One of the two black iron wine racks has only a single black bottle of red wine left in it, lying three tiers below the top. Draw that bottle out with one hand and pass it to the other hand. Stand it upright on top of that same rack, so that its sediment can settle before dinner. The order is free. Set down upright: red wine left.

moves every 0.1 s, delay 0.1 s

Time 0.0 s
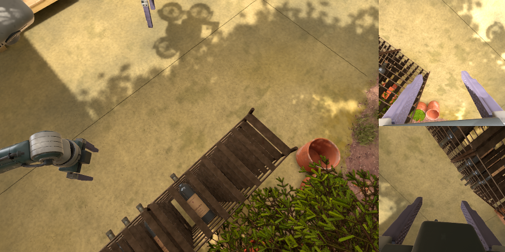C570 R421671278500600500498500400080e368609264 L461656419500600500503500600080e406593428

hold
L502500499501501499500
L511499493503506496500
L526496482506514489500
L545490466510524480500
L562479447513534472500
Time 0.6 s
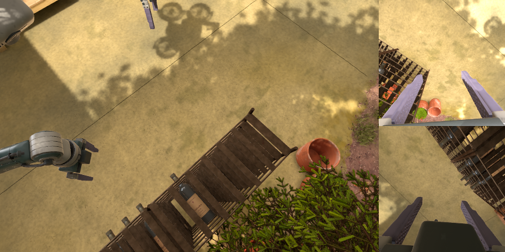C570 R421671278500600500498500400080e368609264 L465656417506600503510496599080e407593426

L573463421516543464500
L576441393517551456500
L563419364518557449500
L538400342518560445500
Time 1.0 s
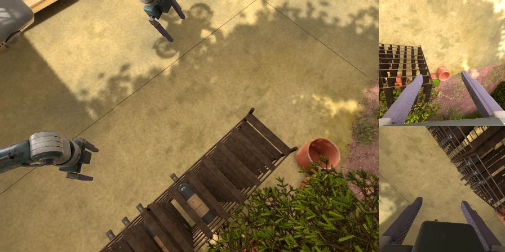C570 R421671278500600500498500400080e368609264 L491643390550586508549464579080e413593415

L503391331516560444500
L469390333515558444500
L440402352512552448500
L425420379509544455500
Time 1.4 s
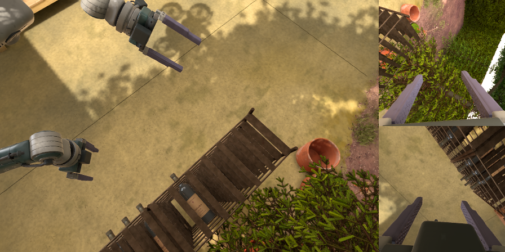C570 R421671278500600500498500400080e368609264 L497605331587536467545414523080e418590399

L428443413506534465500
L446464444504523476500
L471483474502512488500
L490494491
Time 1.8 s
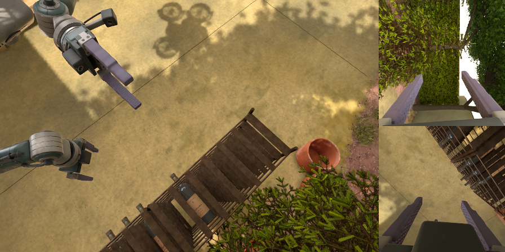C570 R421671278500600500498500400080e368609264 L473581293572502430504400500080e419587389

hold
hold
hold
hold
R501497501502501499500 L500501501500500500476
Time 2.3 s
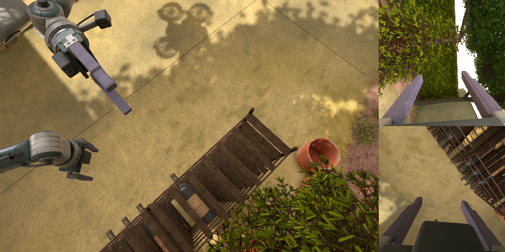C570 R421671278500600500498500400080e368609264 L470579291569500427500400500080e419587389

R501493503504501499500
R502485505508503498500 L500500500
R503478508512504497500
R505472510516506495500
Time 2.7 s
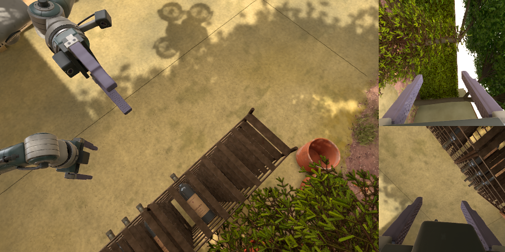C570 R422668280502600507495507400080e367608263 L470580291569500427500400500077e419587389

R506468512519506494500
R506466512519506494500
R506465512519506494500
R506465512519506495500
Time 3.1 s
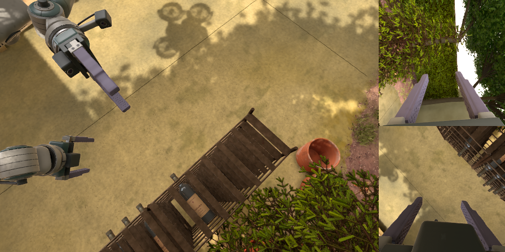C570 R424655284510595529489530405080e363606260 L470579291569500427500400500056e419587389

R506465512520507495500
R506465511520507494500
R506465511520507494500
R507464511519506494500
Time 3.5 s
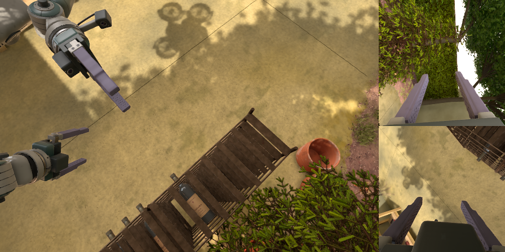C570 R426642288520583551484554418080e360606260 L470579291569500427500400500056e419587389

R506464511519506495500
R506463511519506494500
R506464511520506494500
R507464510520506494500e500508511
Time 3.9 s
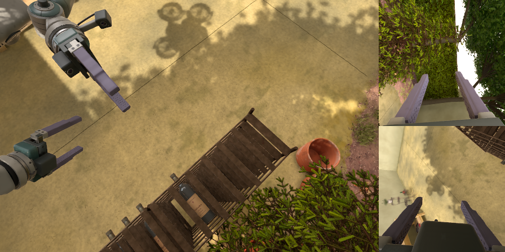C570 R428628292531567568482574435080e359607262 L470579291569500427500400500056e419587389

R506463509520507495500e501509512
R506462509520507495500
R506463509519506494500
R507463509519506494500
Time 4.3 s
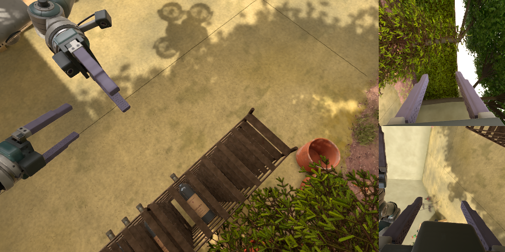C570 R430614296541545580483589458080e359610266 L470579291569500427500400500056e419587389

R506462509519506494500
R506462508519507494500
R505463507519507494500
R505465506518506495500
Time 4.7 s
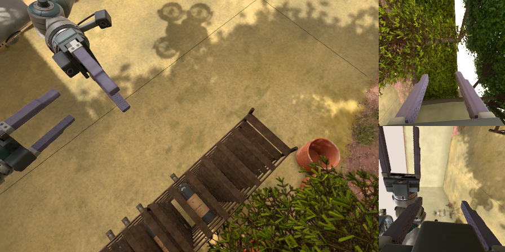C570 R433600299550521584488598483080e359613271 L470579291569500427500400500056e419587389

R505469505516505495500
R504477504512504496500
R502485503508502497500
R501493502504501499500
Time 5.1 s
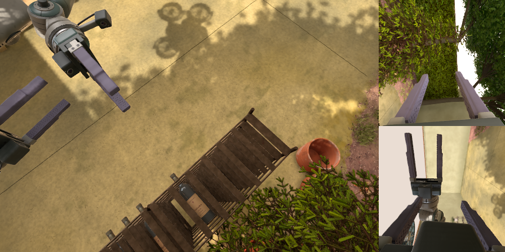C570 R434589301556502583492600502080e359615276 L470579291569500427500400500056e419587389

hold
R500500500
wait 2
R500501500 L500501500
R500503500e502504503 L500503500
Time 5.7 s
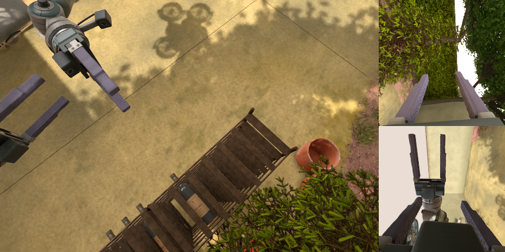C570 R434588301557500582493600505080e359616277 L470579291569500427500400500056e419587389

R500507500e502507503 L500507500e501504501
R500510500e501511501 L500510500e501508501
R500514500e500514500 L500514500e501512501
R500517500e500518500 L500517500e500518500
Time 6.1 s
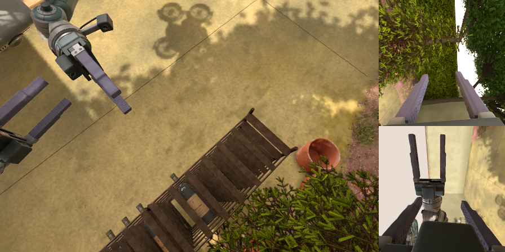C570 R434591301557500582493600505080e360618278 L470582291569500427500400500056e419588389

R500521500e500521500 L500521500e500521500
R500524500e499523501 L500524500e500524500
R500528500e498524502 L500528500e499526500
R500528500e499524502 L500528500e498526500
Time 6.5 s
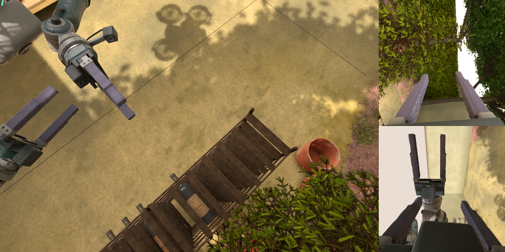C570 R434599301557500582493600505080e359625278 L470591291569500427500400500056e419596389

R500527500e499524501 L500527500e499526500
R500523500e500524500 L500523500e500523500
R500524500e500524500 L500524500e500524500
R500524500e500524500 L500524500e500524500
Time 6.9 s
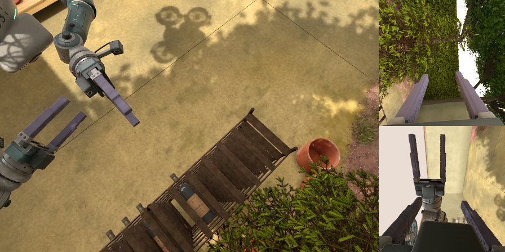C570 R434609301557500582493600505080e359634278 L470601291569500427500400500056e418606389

R500524500e499524500 L500524500e500524500
R500522500e500523499 L500522500e501523500
R500523500e500524500 L500523500e500523500
R500522500e500523500 L500522500e500523500
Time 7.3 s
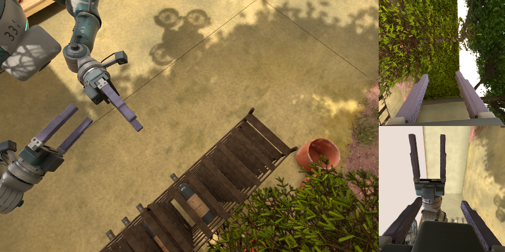C570 R434618301557500582493600505080e359644278 L470610291569500427500400500056e418615389

R500522500e500523500 L500522500e500522500
R500524500e500523500 L500524500e500523500
R500524500e500524500 L500524500e500523500
R500524500e500524500 L500523500e500524500
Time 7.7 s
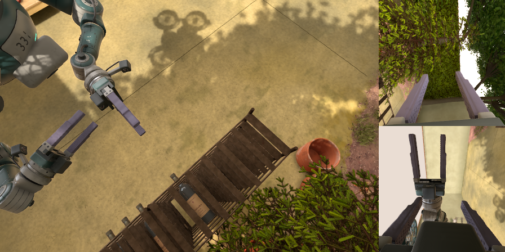C570 R434627301557500582493600505080e359652278 L470619291569500427500400500056e418624389

R500524500e500524500 L500524500e500524500
R500524500e500524500 L500524500e500524500
R500524500e500524500 L500524500e500524500
R500523500e500524500 L500523500e500523500
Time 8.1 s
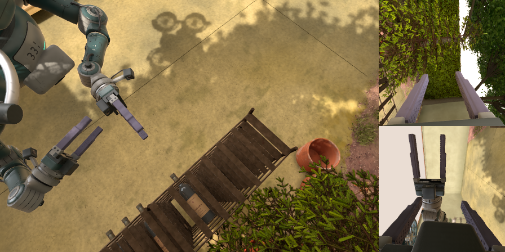C570 R434636301557500582493600505080e359661278 L470628291569500427500400500056e418633389

R500522500e500523499 L500522500e500523500
R500522500e500523499 L500522500e500522500
R500524500e499524500 L500524500e500524500
R500524500e500524500 L500524500e500524500
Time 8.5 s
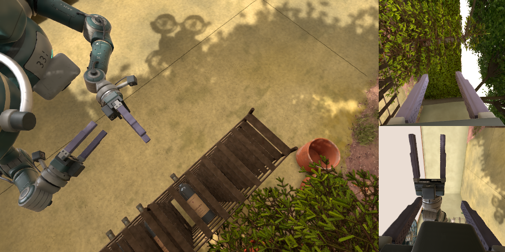C570 R434645301557500582493600505080e359670278 L470636291569500427500400500056e418642389

R500525500e500524501 L500525500e500524500
R500524500e500524500 L500524500e500523500
R500524500e500524500 L500524500e500524500
R500523500e500524499 L500522500e500523500
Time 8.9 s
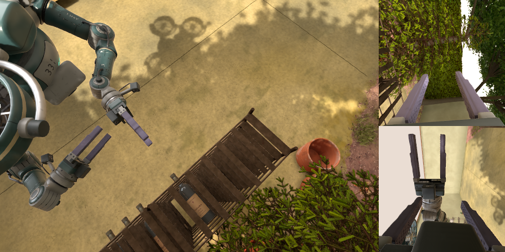C570 R434654301557500582493600505080e359679278 L470646291569500427500400500056e418651389

R500523500e500524500 L500523500e500524500
R500523500e500524500 L500524500e500524500
R500523500e500524500 L500524500e500524500
R500524500e500524500 L500524500e500524500
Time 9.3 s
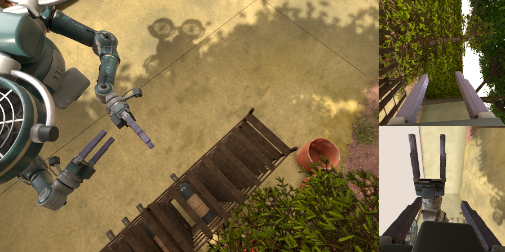C570 R434663301557500582493600505080e359688278 L470655291569500427500400500056e418660389

R500525500e500524500 L500525500e500524500
R500525500e500524500 L500525500e500524500
R500524500e500524500 L500524500e500523500
R500524500e500524500 L500523500e500524500
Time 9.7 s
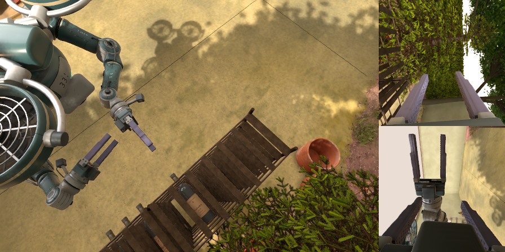C570 R434672301557500582493600505080e359698278 L470664291569500427500400500056e418669389

R500523500e500524500 L500523500e500524500
R500524500e500524500 L500524500e500524500
R500523500e500524499 L500523500e501523500
R500520500e501524498 L500520500e502521500
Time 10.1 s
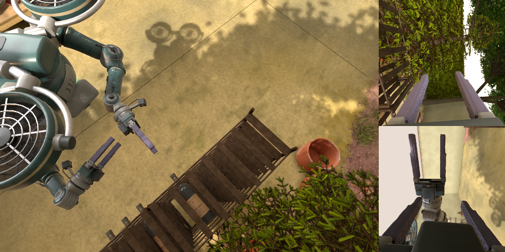C570 R434681301557500582493600505080e359707278 L470673291569500427500400500056e418678389

R500516500e502522497 L500516500e502518500
R500512500e501516498 L500512500e501514500
R500509500e500510500 L500509500e500510500
R500505500e500504501 L500505500e500505500
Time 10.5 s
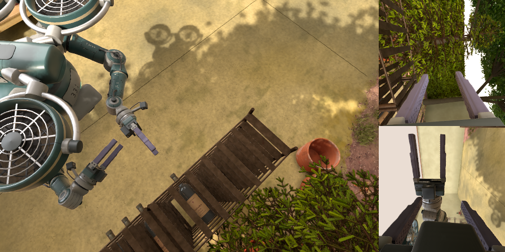C570 R434687301557500582493600505080e360715277 L470679291569500427500400500056e419685389

Re500502501 Le500502500
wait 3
R500501500 L500501500
R500504500 L500504500
R500508500e499507500 L500507500e500507500
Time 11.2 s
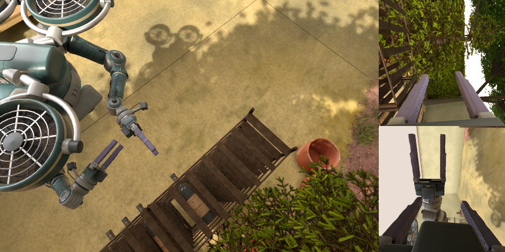C570 R434688301557500582493600505080e360716277 L470679291569500427500400500056e419686389

R500512500e500512500 L500512500e500512500
R500515500e501517499 L500515500e501516500
R500517500e500518500 L500518500e500518500
R500521500e500521500 L500521500e500521500
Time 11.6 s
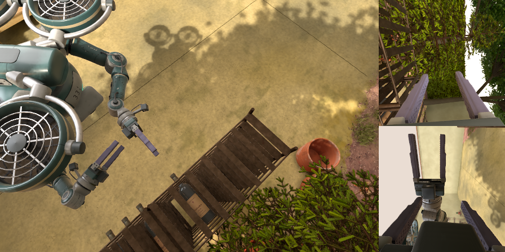C570 R434692301557500582493600505080e360720278 L470683291569500427500400500056e419690389

R500525500e499523501 L500525500e499524500
R500528500e498524502 L500528500e499527500
R500529500e498524502 L500529500e498527500
R500527500e499524501 L500527500e499526500
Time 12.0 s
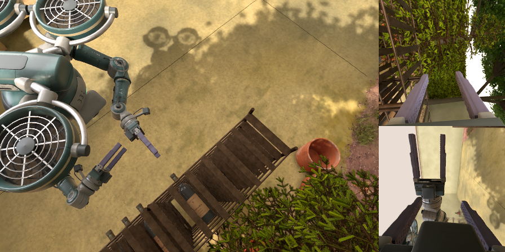C570 R434701301557500582493600505080e359728278 L470692291569500427500400500056e419699389

R500524500e500524500 L500524500e500524500
R500524500e500524500 L500524500e500524500
R500522500e500523500 L500522500e501523500
R500523500e500523500 L500523500e500523500
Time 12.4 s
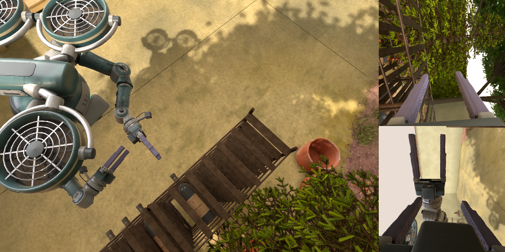C570 R434710301557500582493600505080e359737278 L470702291569500427500400500056e418708389

R500524500e500523500 L500523500e500523500
R500523500e500523500 L500523500e500523500
R500522500e500523500 L500522500e500522500
R500523500e500523500 L500523500e500523500
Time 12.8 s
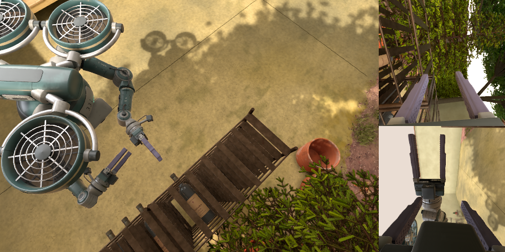C570 R434719301557500582493600505080e359746278 L470711291569500427500400500056e418717389

R500523500e500523500 L500523500e500523500
R500523500e500523500 L500524500e500523500
R500523500e500523500 L500523500e500523500
R500522500e500523500 L500522500e500522500
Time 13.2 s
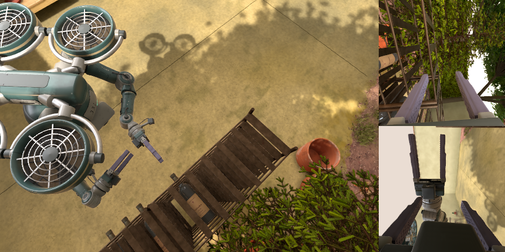C570 R434728301557500582493600505080e359755278 L470720291569500427500400500056e418726389

R500523500e500523500 L500522500e500523500
R500523500e500523500 L500523500e500523500
R500523500e500523500 L500523500e500523500
R500522500e500523499 L500523500e500522500
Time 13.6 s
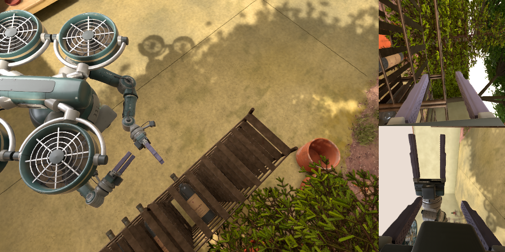C570 R434737301557500582493600505080e359763278 L470728291569500427500400500056e418735389

R500522500e500523499 L500522500e501523500
R500524500e500524500 L500524500e500524500
R500525500e500524500 L500524500e500524500
R500524500e500524500 L500524500e500524500
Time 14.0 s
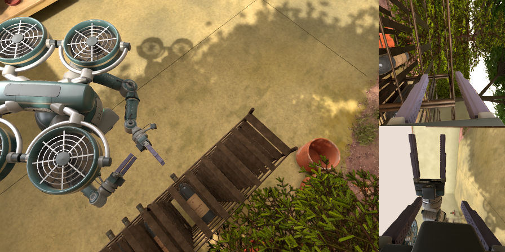C570 R434745301557500582493600505080e359772278 L470737291569500427500400500056e418743389

R500524500e500524500 L500524500e500524500
R500525500e500524500 L500525500e500525500
R500524500e500524500 L500524500e500524500
R500523500e500524500 L500523500e500523500
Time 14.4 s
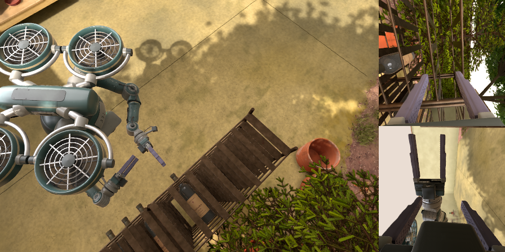C570 R434755301557500582493600505080e359781278 L470746291569500427500400500056e418753389

R500523500e500523500 L500523500e500523500
R500524500e500523500 L500524500e500524500
R500523500e500523500 L500523500e500523500
R500522500e500523500 L500522500e500522500
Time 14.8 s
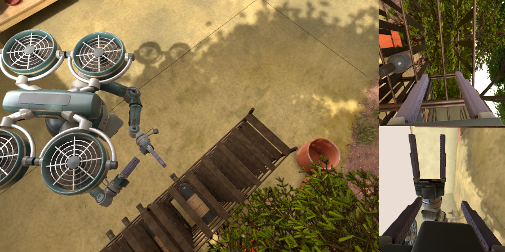C570 R434764301557500582493600505080e359790278 L470755291569500427500400500056e418762389

R500523500e500523500 L500523500e500523500
R500523500e500523500 L500523500e500523500
R500523500e500523500 L500523500e500523500
R500522500e500523500 L500522500e500522500
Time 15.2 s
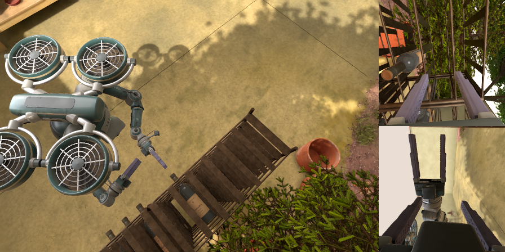C570 R434772301557500582493600505080e359799278 L470764291569500427500400500056e418770389

R500523500e500523500 L500522500e500523500
R500523500e500523500 L500523500e500523500
R500522500e500523499 L500522500e501522500
R500518500e501523498 L500519500e502520501
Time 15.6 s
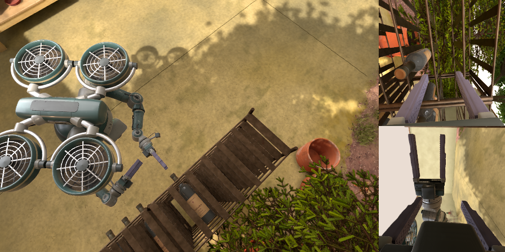C570 R434781301557500582493600505080e359808278 L470772291569500427500400500056e418779389

R500514500e502520497 L500514500e502516501
R500511500e501514498 L500511500e501512500
R500507500e500508500 L500507500e500508500
Re500503501 Le500504500
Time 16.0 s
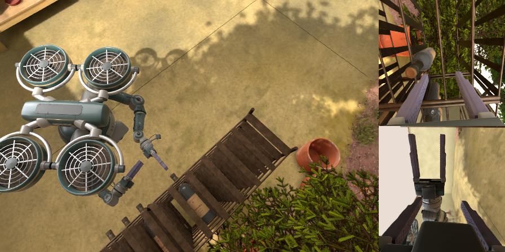C570 R434787301557500582493600505080e360815277 L470779291569500427500400500056e419785389

R500502500
L500501500
hold
hold
R500503500 L500503500
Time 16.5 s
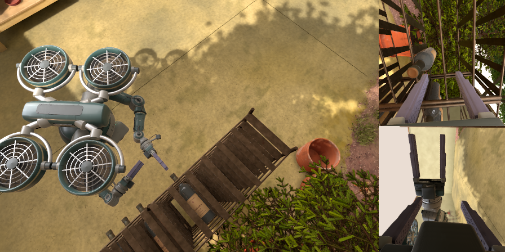C570 R434788301557500582493600505080e360816277 L470779291569500427500400500056e419786389

R500509500e499508500 L500509500e500508500
R500518500e499517500 L500518500e500517500
R500525500e499524500 L500526500e499525500
R500529500e498525502 L500529500e498528500
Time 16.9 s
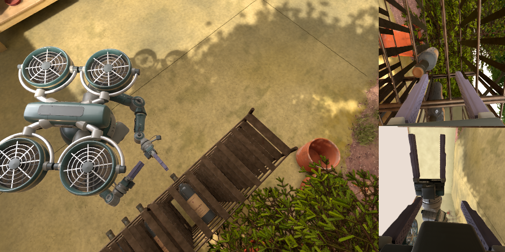C570 R434792301557500582493600505080e359819278 L470784291569500427500400500056e419789389

R500527500e499524502 L500527500e499526500
R500526500e499524501 L500525500e499525500
R500522500e500523499 L500522500e501522501
R500516500e502522497 L500516500e503519501
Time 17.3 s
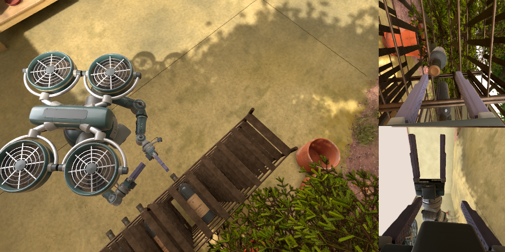C570 R434802301557500582493600505080e359828278 L470794291569500427500400500056e418799389

L500508500e503509501
hold
hold
hold
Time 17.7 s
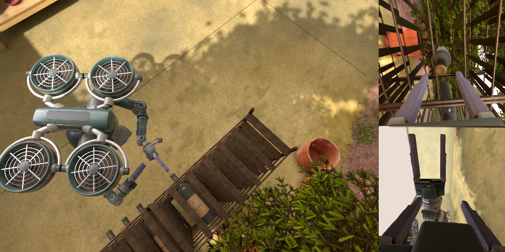C570 R434805301557500582493600505080e360834277 L470797291569500427500400500056e419804389

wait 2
R500501500
Le504492501
Le506488502
L502500498
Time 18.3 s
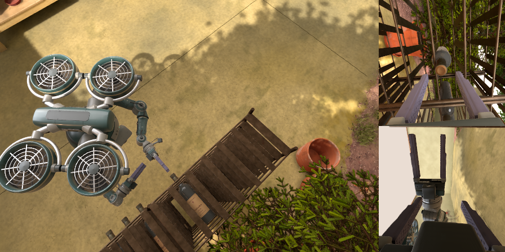C570 R434805301557500582493600505080e360833277 L470797291569500427500400500056e419803389

L504501496
L509501489
L516501483
L520501477
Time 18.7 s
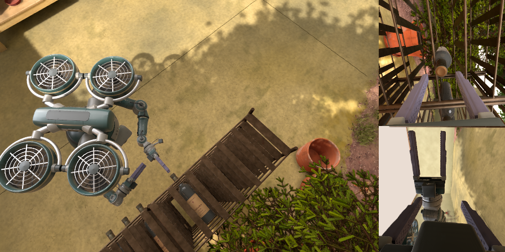C570 R434805301557500582493600505080e360834277 L472797290569500427500400500056e421800388

L523501475
L521501477
L518500481
L513500486
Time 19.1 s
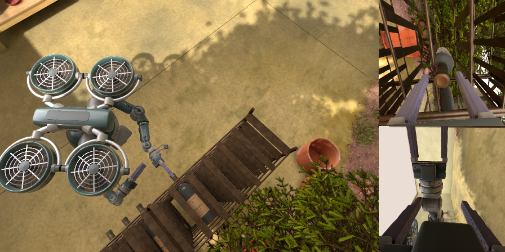C570 R434805301557500582493600505080e360834277 L480798281569500427500400500056e418797376

L510500490
L505501494
L502501497
L500501499
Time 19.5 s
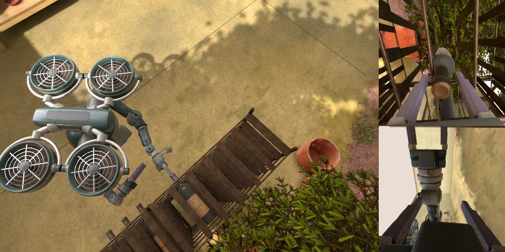C570 R434805301557500582493600505080e360834277 L484797277569500427500400500056e415795368

hold
hold
L500500500500500500460
L500500500500500500460
L500500500500500500460
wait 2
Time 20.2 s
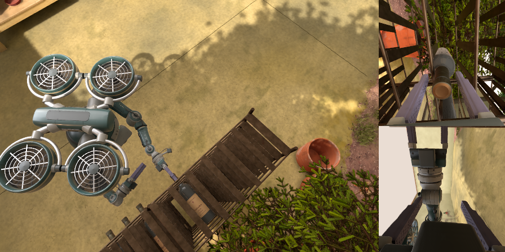C570 R434805301557500582493600505080e360834277 L484798276569500427500400500056e415795368

L500500500500500500460
L500500500500500500460
hold
hold
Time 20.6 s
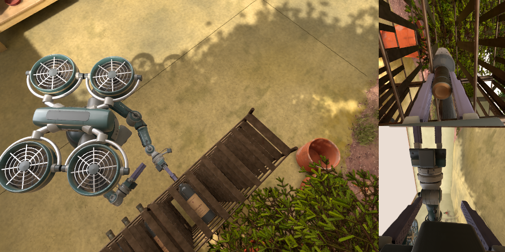C570 R434805301557500582493600505080e360834277 L484798276569500427500400500030e415795368

L500500500500500500500
L500499500
L500496501501500501500
L499491502503500502500
L497484504505500504500
L494482507505500505500
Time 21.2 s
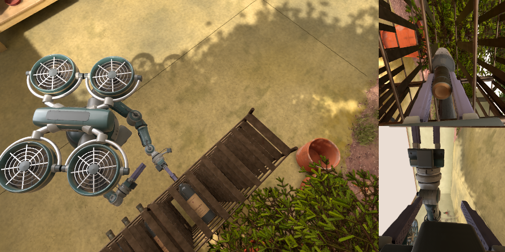C570 R434805301557500582493600505080e360834277 L484796276569502427502400498030e416793369

L489484513504500504500
L485490517503500503500e514486524
L483494519e511494527
L485497517e508498522
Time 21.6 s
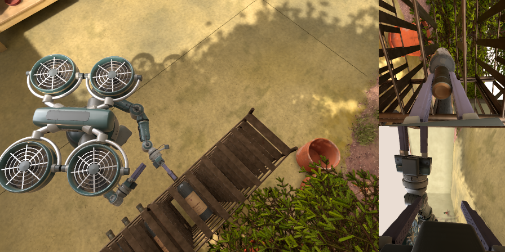C570 R434805301557500582493600505080e360834277 L480791280568511428507401492030e422785376

L489499513e505501516
L493500508
hold
hold
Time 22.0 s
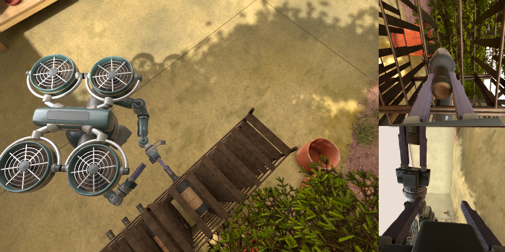C570 R434805301557500582493600505080e360833277 L476790286568512428508401491030e424784383

L499500501
hold
L499501501499500500540
L499501501499500500540
L499501501500500500540
L499501501500500500540
L499500501500500500540
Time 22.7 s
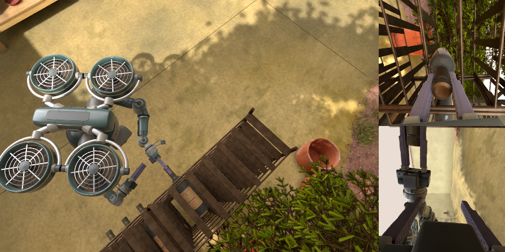C570 R434805301557500582493600505080e360833277 L475790286568512428508401491032e424785384

L500500500499500500539
hold
hold
hold
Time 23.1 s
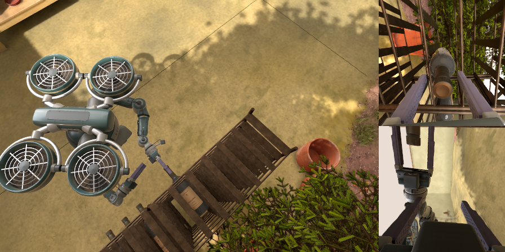C570 R434805301557500582493600505080e360833277 L475791286568511428508401492068e424785384

hold
L500500500
L501500499499500499500
L503501497498500498500
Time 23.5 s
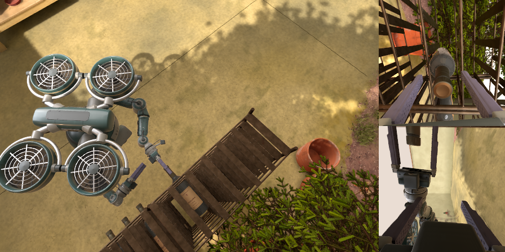C570 R434805301557500582493600505080e360833277 L475791286568511428508401492080e424785384

L506502493496500496500
L509503490493500493500
L512503487491500492500
L513504487491500492500
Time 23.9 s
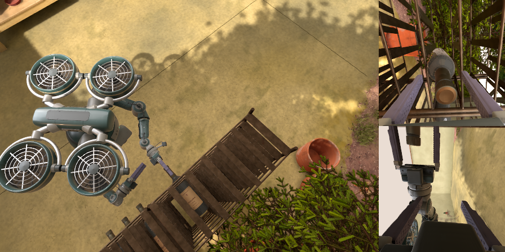C570 R434805301557500582493600505080e360833277 L478791283569502427501400498080e422789381

L512502487494500494500
L511502488
L509500490499500499500
L508500492
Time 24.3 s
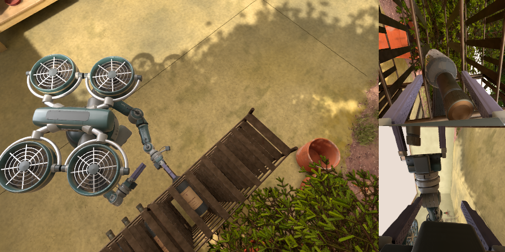C570 R434805301557500582493600505080e360833277 L483792278568493427495400505080e417796373

L505499495
hold
hold
L500500500
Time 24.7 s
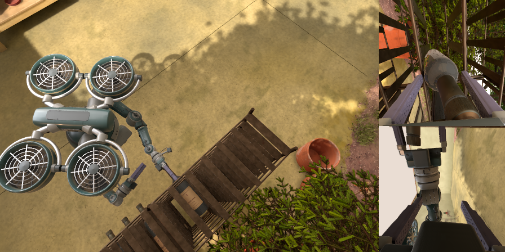C570 R434805301557500582493600505080e360833277 L484792277568492427495400506080e415795368

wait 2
L500500500500500500460
L500500500500500500460
L500500500500500500460
L500500500500500500460
L500499500500500500490
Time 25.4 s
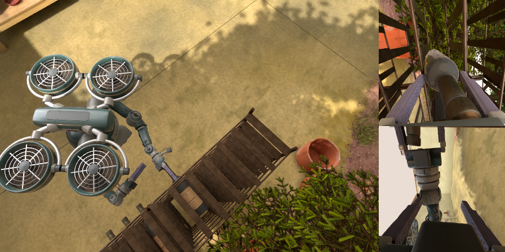C570 R434805301557500582493600505080e360833277 L484792277568493427495400505073e415795368

L500499500500500499490
L499498501499500499490
L498497502
L496494505497500498500
L492491508496500496500
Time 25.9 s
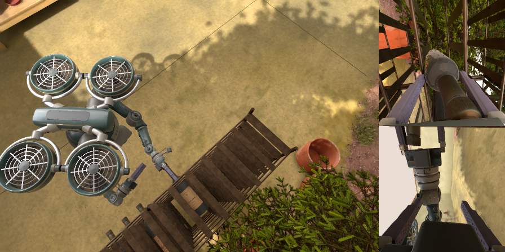C570 R434805301557500582493600505080e360833277 L484792277569493428495400505072e415795368

L490487510494500494500
L491486509493500493500
L494485506
L497486502
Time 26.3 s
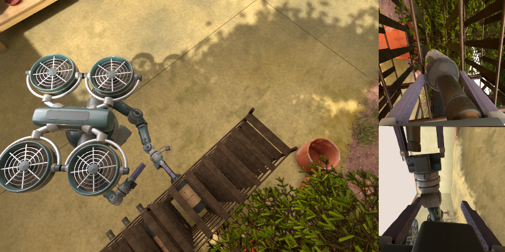C570 R434806302557500582493600505080e360833277 L482791280569490428493400507072e416798373

hold
hold
hold
L498493501495500495500
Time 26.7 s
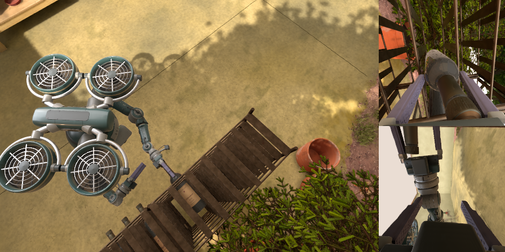C570 R434805302557500582493600505080e360833277 L481790280568489428492401508072e417798374

hold
hold
L497493503496500497500
L492491509
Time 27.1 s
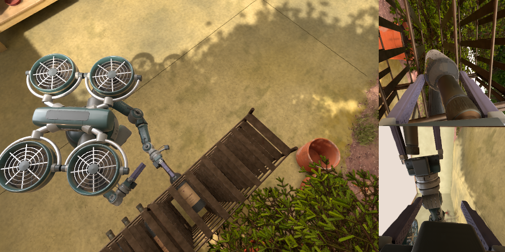C570 R434806302557500582493600505080e360833277 L481790280568487428491401509072e416799373

L485490517
L479490523e509508532
L476488526e508506535
L476486528e505508535
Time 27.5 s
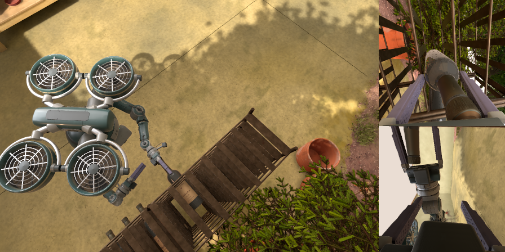C570 R434806301557500582493600505080e360833277 L476790285569488428492401509072e419800381

L481487530495502496500e501511536
L487489534495504496500e499511540
L494489538496506496500e498507544
R503499500 L500489541495507495500e495505548
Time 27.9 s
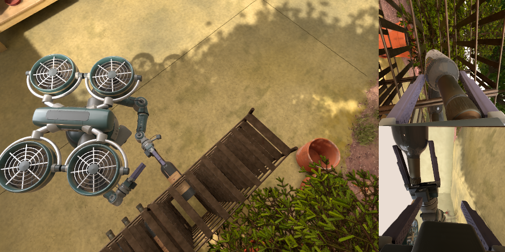C570 R434805301557500582493600505080e360833277 L467788297567488426492401509072e421800396

R506498501500502500500 L505490545496508496500e492502550
R511495503500504500500 L508490547495509496500e486504551
R518492506500507500500 L509491549496509497500e482504548
R526489509500510500500 L510490549496509496500e479507541
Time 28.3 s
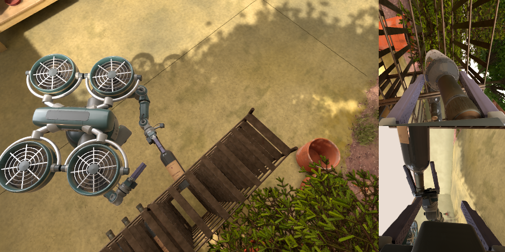C570 R435805302558500581493600505080e360834278 L467787313557488419493401510072e419798416

R535485512500514500500 L510492548496509497500e477510535
R541481515500517500500 L510492546496509497500e478513527
R546478516500519499500 L510494540497507498500e481512520
R547477515500519499500 L508492538495507498500e483512516
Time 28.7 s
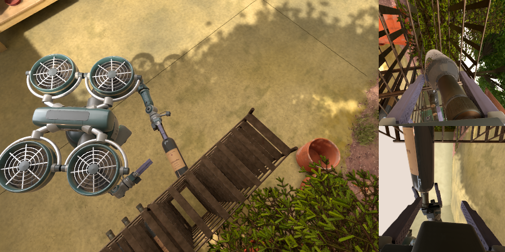C570 R447800307571501571493600506080e365835281 L469786330546487412494401511072e413797430

R546477516501519499500e537500527 L504482532493507496500e485517510
R543478516501518500500 L503488517e491516501
R536481512500516500500 L503495504497501499500e497509498
R528486508500513500500
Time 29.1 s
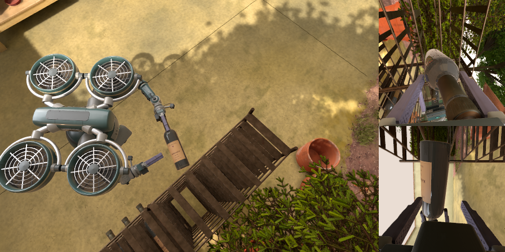C570 R463792314585500552495600508080e378835290 L471786342540490409496400509072e408797436

R519491505500509500500
R512494503500505500500 L500494498494500498500
R506497502
hold
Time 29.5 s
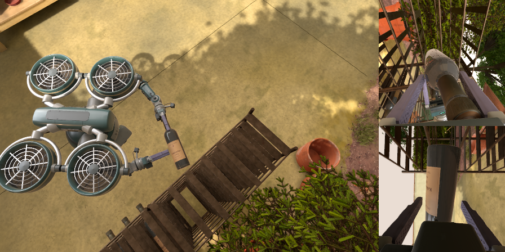C570 R471787316591500541496600508080e385833298 L471785342540489409496401510072e408797436

L501495498495501497500
hold
hold
L501494498495500498500
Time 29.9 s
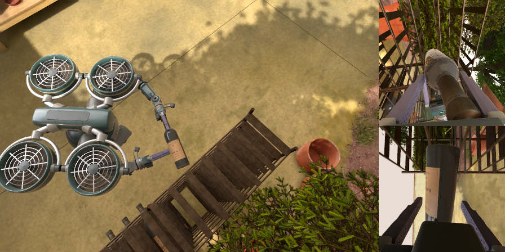C570 R471787317592500540496600508080e386833298 L471785342539487409495401512072e408798435

hold
R502500500
R503500499
hold
R503499499
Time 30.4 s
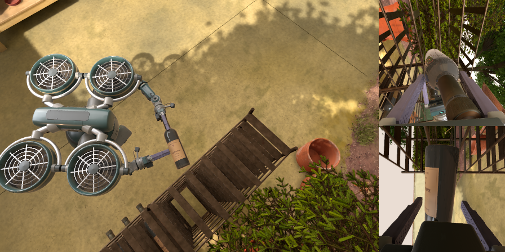C570 R472787317592500540496600508080e386833298 L471785342540487409495401512072e408798435

hold
hold
R505498502499500499500
R509496504
R516495508498499499500
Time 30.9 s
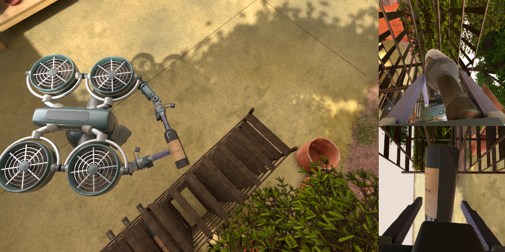C570 R472787317592500540497600508080e386833298 L471785342540487409495401512072e408798435

R521495510
R525497511
R524498510
R521499508
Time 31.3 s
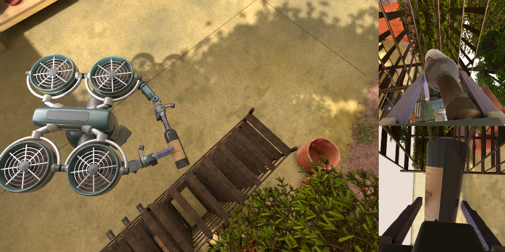C570 R479786320591500541497600506080e392830299 L471785342540487409495401512072e408798435

R515499506
R509499503
hold
hold
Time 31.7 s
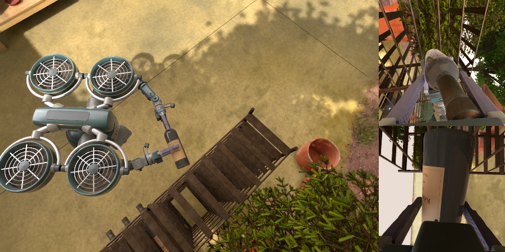C570 R485786323591500541497600506080e395828301 L471785342540487409495401512072e408798435

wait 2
R501500500500500500460
R501500500500500500460
R502500500500500500460
R502499499499500500460
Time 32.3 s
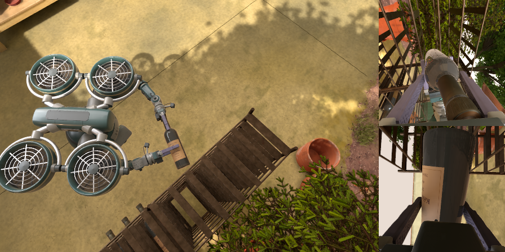C570 R485786323591500541497600506076e395828301 L471785342540487409495401512072e408798435

R502499499500500499490 L500495498495500498500
R501499499500500499490 L500495498494500497500
R501499500500500500490
hold
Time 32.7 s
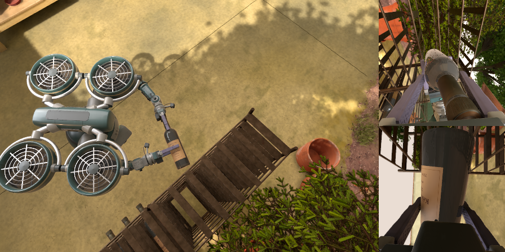C570 R485786323591500541498600505076e395828301 L471785342540486409494401513072e408799435

R502499500
hold
hold
L501494498494501497500
hold
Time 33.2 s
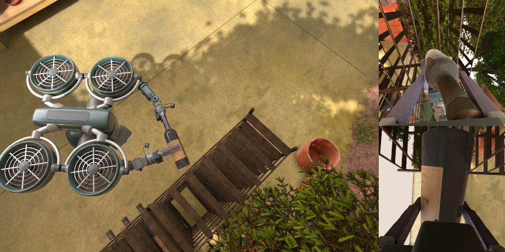C570 R485786323591500541497600505076e395828301 L471785342540486409494401513072e407800435

hold
L500494498
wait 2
L500496498499500499510
hold
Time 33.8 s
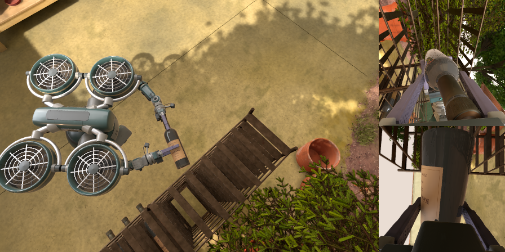C570 R485786323591500541498600505076e395828301 L471785343540486409494401513072e407800435

hold
hold
hold
hold
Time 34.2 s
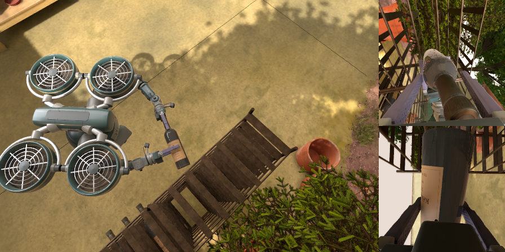C570 R485786323591501541496600507076e395828301 L471784342540486409494401512080e408799435

L500500502
L497502510
L491503524
L485504540
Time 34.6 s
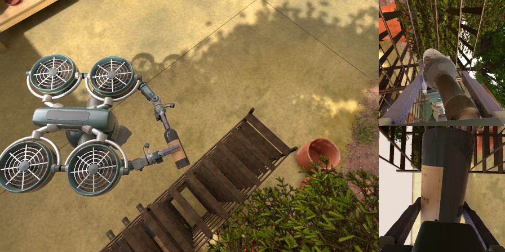C570 R485787323591501542496600506076e395828301 L470784343539485409493401514080e407800436

L481503550
L479502555
L481501548
L486500536
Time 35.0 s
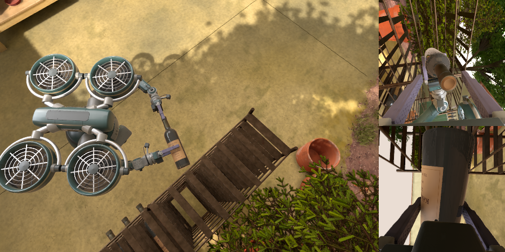C570 R485787323591501541496600505076e395828301 L463785360540485410494401514080e394800446

L492500521500501500500
hold
hold
hold
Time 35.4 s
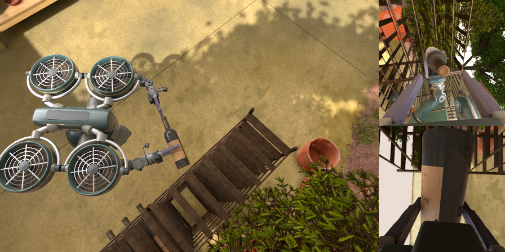C570 R485786323591501541497600505076e395828301 L458785371539485409494401514080e386797451

hold
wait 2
L502500500
L503500500
hold
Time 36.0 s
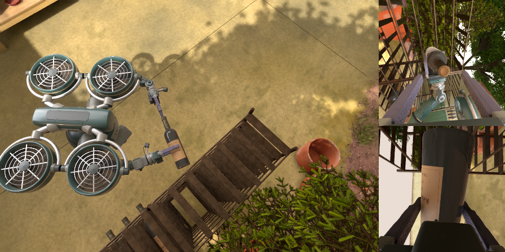C570 R485786323591501541497600505076e395828301 L458785371539485409494401514080e386797451

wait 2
L502498499
R501494499e500497500 L502496499e500496500
R501490499e500493500 L501493500e500493500
R502486499e500489500 L501489500e499489500
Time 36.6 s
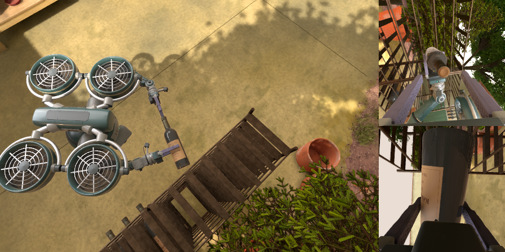C570 R485786323591501541497600505076e395828301 L459785370539485409494401514080e387797451

R502483500e500486500 L501486500e499486500
R502478500e501482500 L502482499e500482500
R501474500e501478500 L502478500e500478500
R501472500e501476501 L502475500e500476500
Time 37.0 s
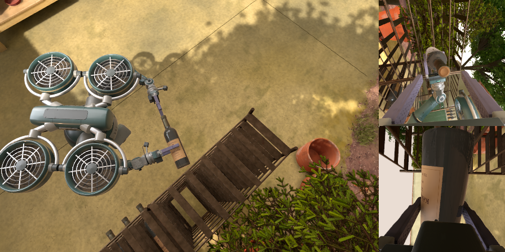C570 R485781323591501541497600505076e395823301 L459780371539485409494401514080e386791451

R502470500500500499500e502474501 L501473500e500474501
R502466500e504473501 L501470499e500473501
R502468499e504473500 L501471499e500474501
R501472499e501475500 L502474500e500476500
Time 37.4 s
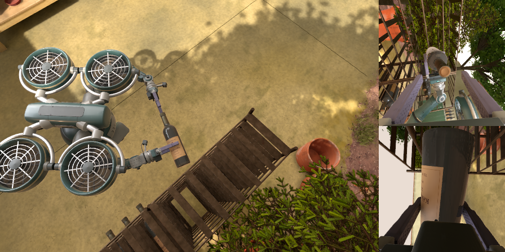C570 R485770323591501541497600505076e396813301 L459770371539485409494401514080e386782451

R501473499e500476500 L502475500e500476500
R501473500e500476500 L501475500e500475500
R501474500e500476500 L501476499e500476500
R502474500e500476500 L501477500e500476500
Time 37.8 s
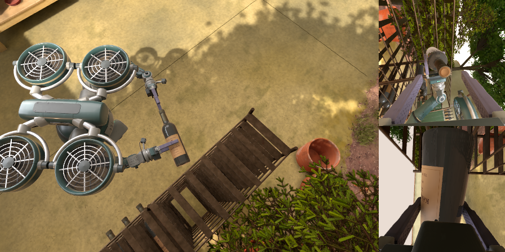C570 R485760323591501541497600505076e396804301 L459760371539485409494401514080e387772451

R501474500e500476500 L502477500e500477500
R501473499e500476500 L501476500e500476500
R501473499e500476500 L502475499e500476500
R502474499e500476500 L501476499e500476500
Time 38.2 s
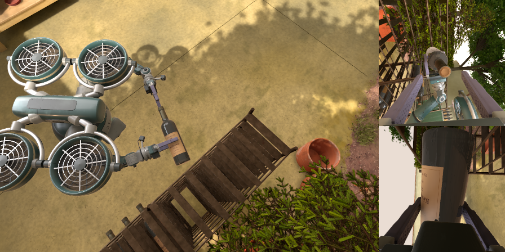C570 R485751323591501541497600505076e396795301 L459751371539485409494401514080e387763451

R502472500e501475500 L501475500e500476500
R501473500e500476500 L501476500e499476500
R501472500e501475500 L501474500e500475500
R501474500e500476500 L501475500e500476500
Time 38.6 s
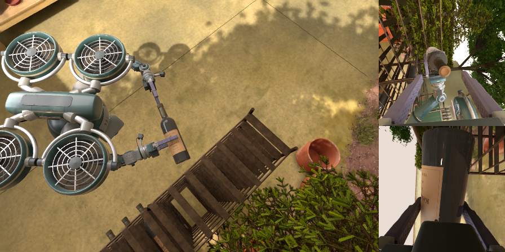C570 R485742323591501541497600505076e396785301 L459742371539485409494401514080e386754451

R501474500e500476501 L501476500e500476500
R501474500e500476501 L502477499e500477500
R501472500e501475500 L502475499e500476500
R501473499e501475500 L502475500e500476500
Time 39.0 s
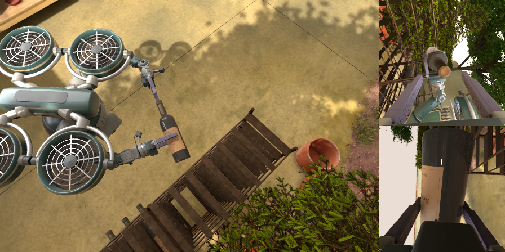C570 R485733323591501541497600505076e396776301 L459733371539485409494401514080e386745451

R501473499e500476500 L501476500e499476500
R501473499e500476500 L501476500e499476500
R501474500e500476500 L501476499e500476500
R501473500e501475500 L501475500e500476500
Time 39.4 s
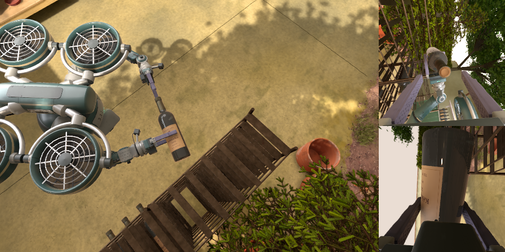C570 R485724323591501541497600505076e396767301 L459724371539485409494401514080e387736451

R502473500e501476500 L501475500e500476500
R501473500e501476500 L501477500e499477500
R501474500e500476500 L501477499e500476500
R501473500e500475500 L501475499e500475500
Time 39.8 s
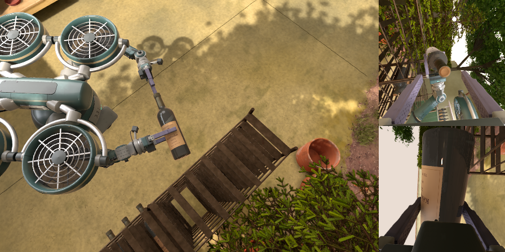C570 R485715323591501541497600505076e396758301 L459714371539485409494401514080e386727451

R501473500e500475500 L501475500e500475500
R501473499e501475500 L501475500e500476500
R501473499e501476501 L501476500e500476500
R501473499e501476501 L501476500e500476500
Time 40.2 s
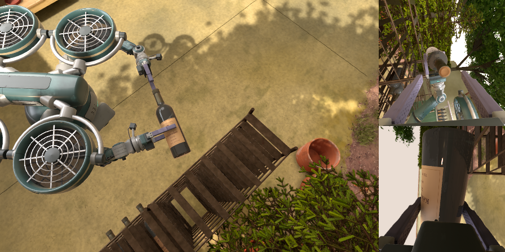C570 R485706323591501541497600505076e396749301 L459705371539485409494401514080e386717451

R501473500e501476500 L501476500e500476500
R501474500e500476500 L502476500e500477500
R501473500e500476500 L501476500e500477500
R501474500e500476500 L501476500e500477500
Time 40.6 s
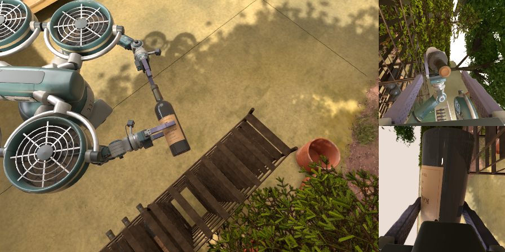C570 R485697323591501541497600505076e396740301 L459696371539485409494401514080e386708451

R501476500e499477500 L501479499e499478500
R501480500e496479500 L501482499e499479499
R501484500e497483500 L501486499e499484499
R501488500e498489500 L501490500e499489500
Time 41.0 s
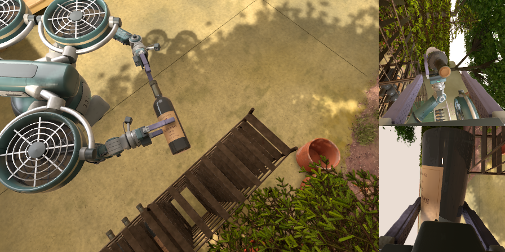C570 R485688323591501541497600505076e396731301 L459688370539485409494401514080e386700451

R501491499 L501494500
hold
L501498500
R501496500
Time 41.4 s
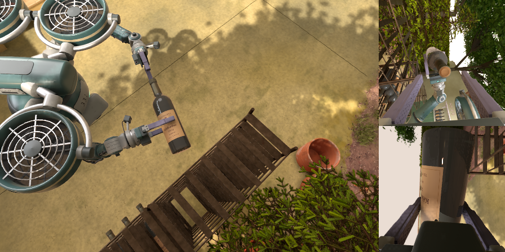C570 R485686323591501541497600505076e395728301 L459686371539485409494401514080e386697451

hold
hold
R502497498503501499500 L501499500500500500476
R503497495505502499500
R506498490510503500500
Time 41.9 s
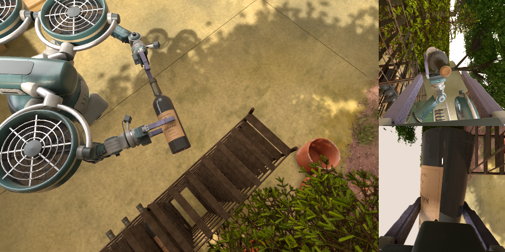C570 R485686323591500541497600507076e395728301 L459686371539485409494401514080e386697451

R508497485514504501500
R510497481518506501500 L501499499
R510497479520507501500
R511497477521507501500e499499510
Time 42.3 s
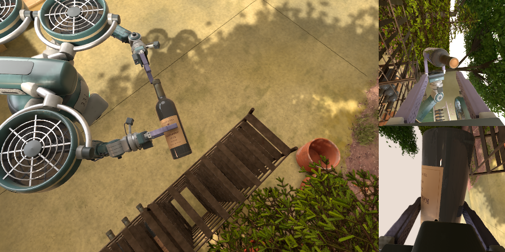C570 R488686317594494534496596526076e394729304 L459685371539485409494401514056e386697451

R511497477521506502500e500499502
R511497477521507502500e501499500
R511498477520507501500e501499499
R511498477520507501500e502499501
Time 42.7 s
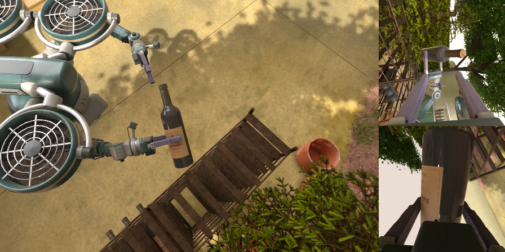C570 R492686308597490523496585552076e394728306 L459685370539485409494401514056e386697451

R511498477521507501500e504498501
R510497476521507501500e505497503
R510498477521506501500e505497501
R510498477520506501500e506496499
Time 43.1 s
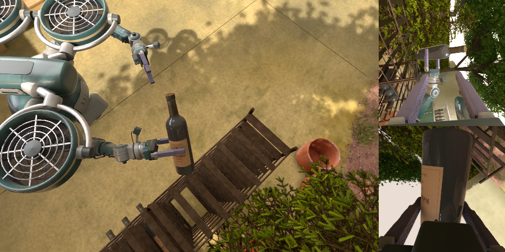C570 R496687300599488511500567574076e395728307 L459685370539485409494401514056e386697451

R511499477521507502500e507495502
R511498477520507501500e508494503
R511499477521507501500e509493501
R511498476520507501500e509493500
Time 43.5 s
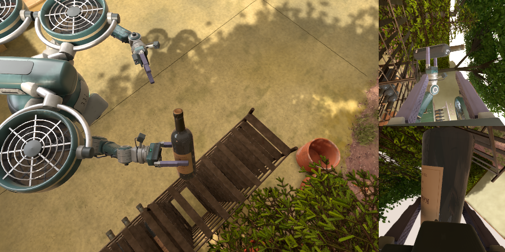C570 R500688291599490500505544590076e397726308 L459685371539485409494401514056e386697451

R510499475521507501500
R511502474520507501500
R513505473520506501500
R514508471517506501500
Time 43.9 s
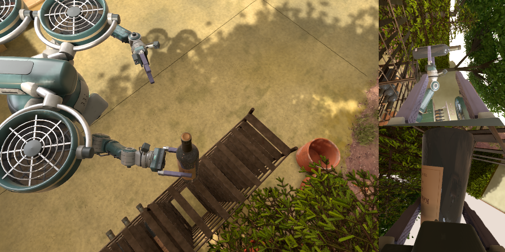C570 R504689282599495488513518598076e401722310 L459685371539485409494401514056e386697451

R513509471514505501500
R509510478509503501500
R506510486505502500500
R503510494502501500500
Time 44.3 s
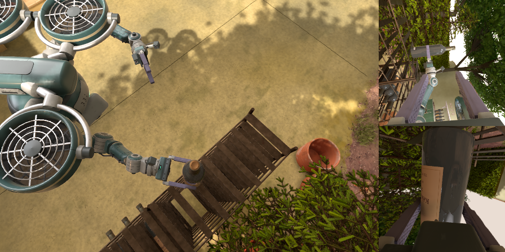C570 R508694273598500482518501598076e406718309 L459685371539485409494401514056e386697451

R502508498
R501506499
R502504499
hold
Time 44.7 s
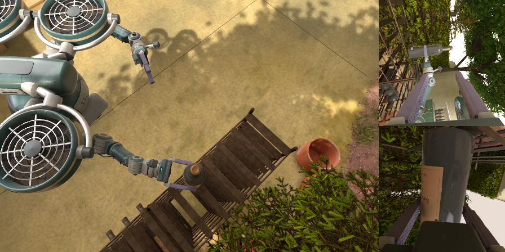C570 R508698272598500481519500598076e405719308 L459685371539485409494401514056e386697451

hold
hold
R500501500
hold
hold
L499500500
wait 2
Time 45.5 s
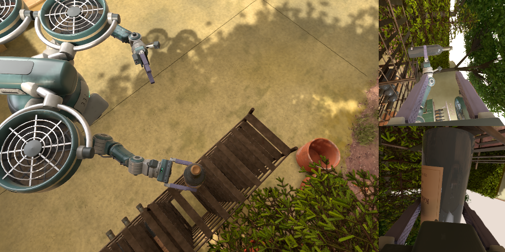C570 R509698272598500481519500598076e405719308 L459685370539485409494401514056e386697451

hold
R500503500500500500510
hold
hold
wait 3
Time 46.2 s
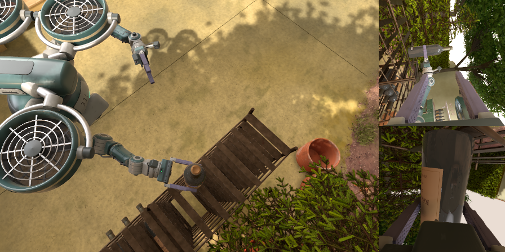C570 R509699272598500481519500598080e405719308 L459685370539485409494401514056e386697451

Re499502495 L500499500
R500499500e498504491
Re497505488
R498500501
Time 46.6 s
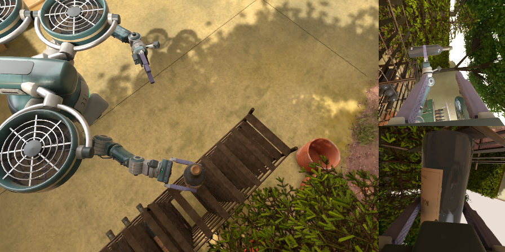C570 R509699272598500481519500598080e404720307 L459685370539485409494401514056e386697451

R493500502
R487500503
R481500504
R478500504e485511505
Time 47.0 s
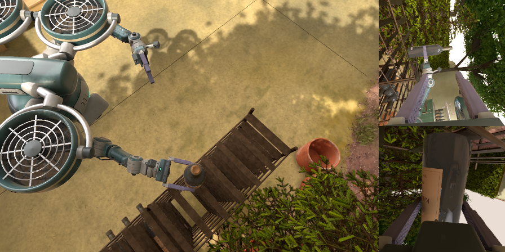C570 R506699272598500481519500598080e402722306 L459685370539485409494401514056e386697451

R476500505
R471500506
R464500508e475515509
R458500508e469517504
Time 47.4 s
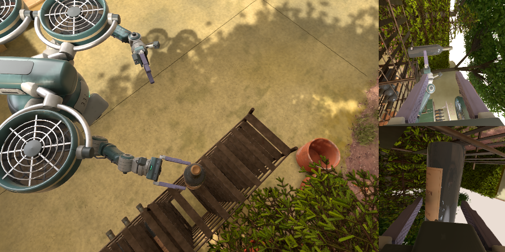C570 R497699274598500481519500598080e396726309 L459685370539485409494401514056e386697451

R459500508e467516500
R466500507e472512498
R476500505
R486500503
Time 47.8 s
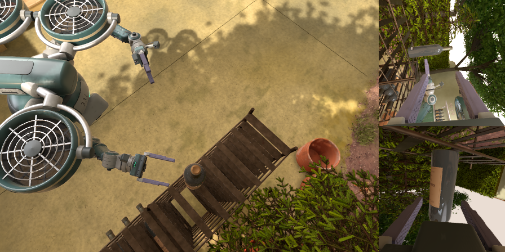C570 R482699277598500481519500598080e384732310 L459685370539485409494401514056e386697451

hold
hold
hold
hold
hold
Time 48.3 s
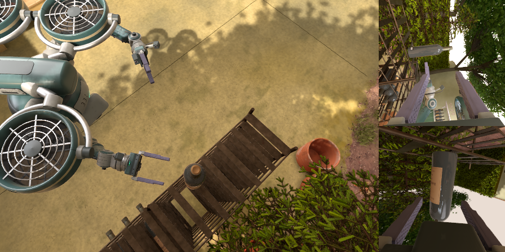C570 R479699277598500481519500598080e381733310 L459685370539485409494401514056e386697451

hold
R499500500
hold
hold
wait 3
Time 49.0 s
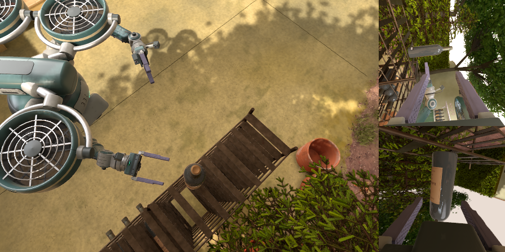C570 R478699277598500481519500598080e381733310 L459685370539485409494401514056e386697451

hold
hold
hold
hold
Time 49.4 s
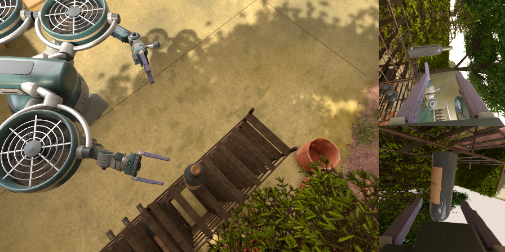C570 R478699277598500481519500598080e381733310 L459685370539485409494401514056e386697451

done
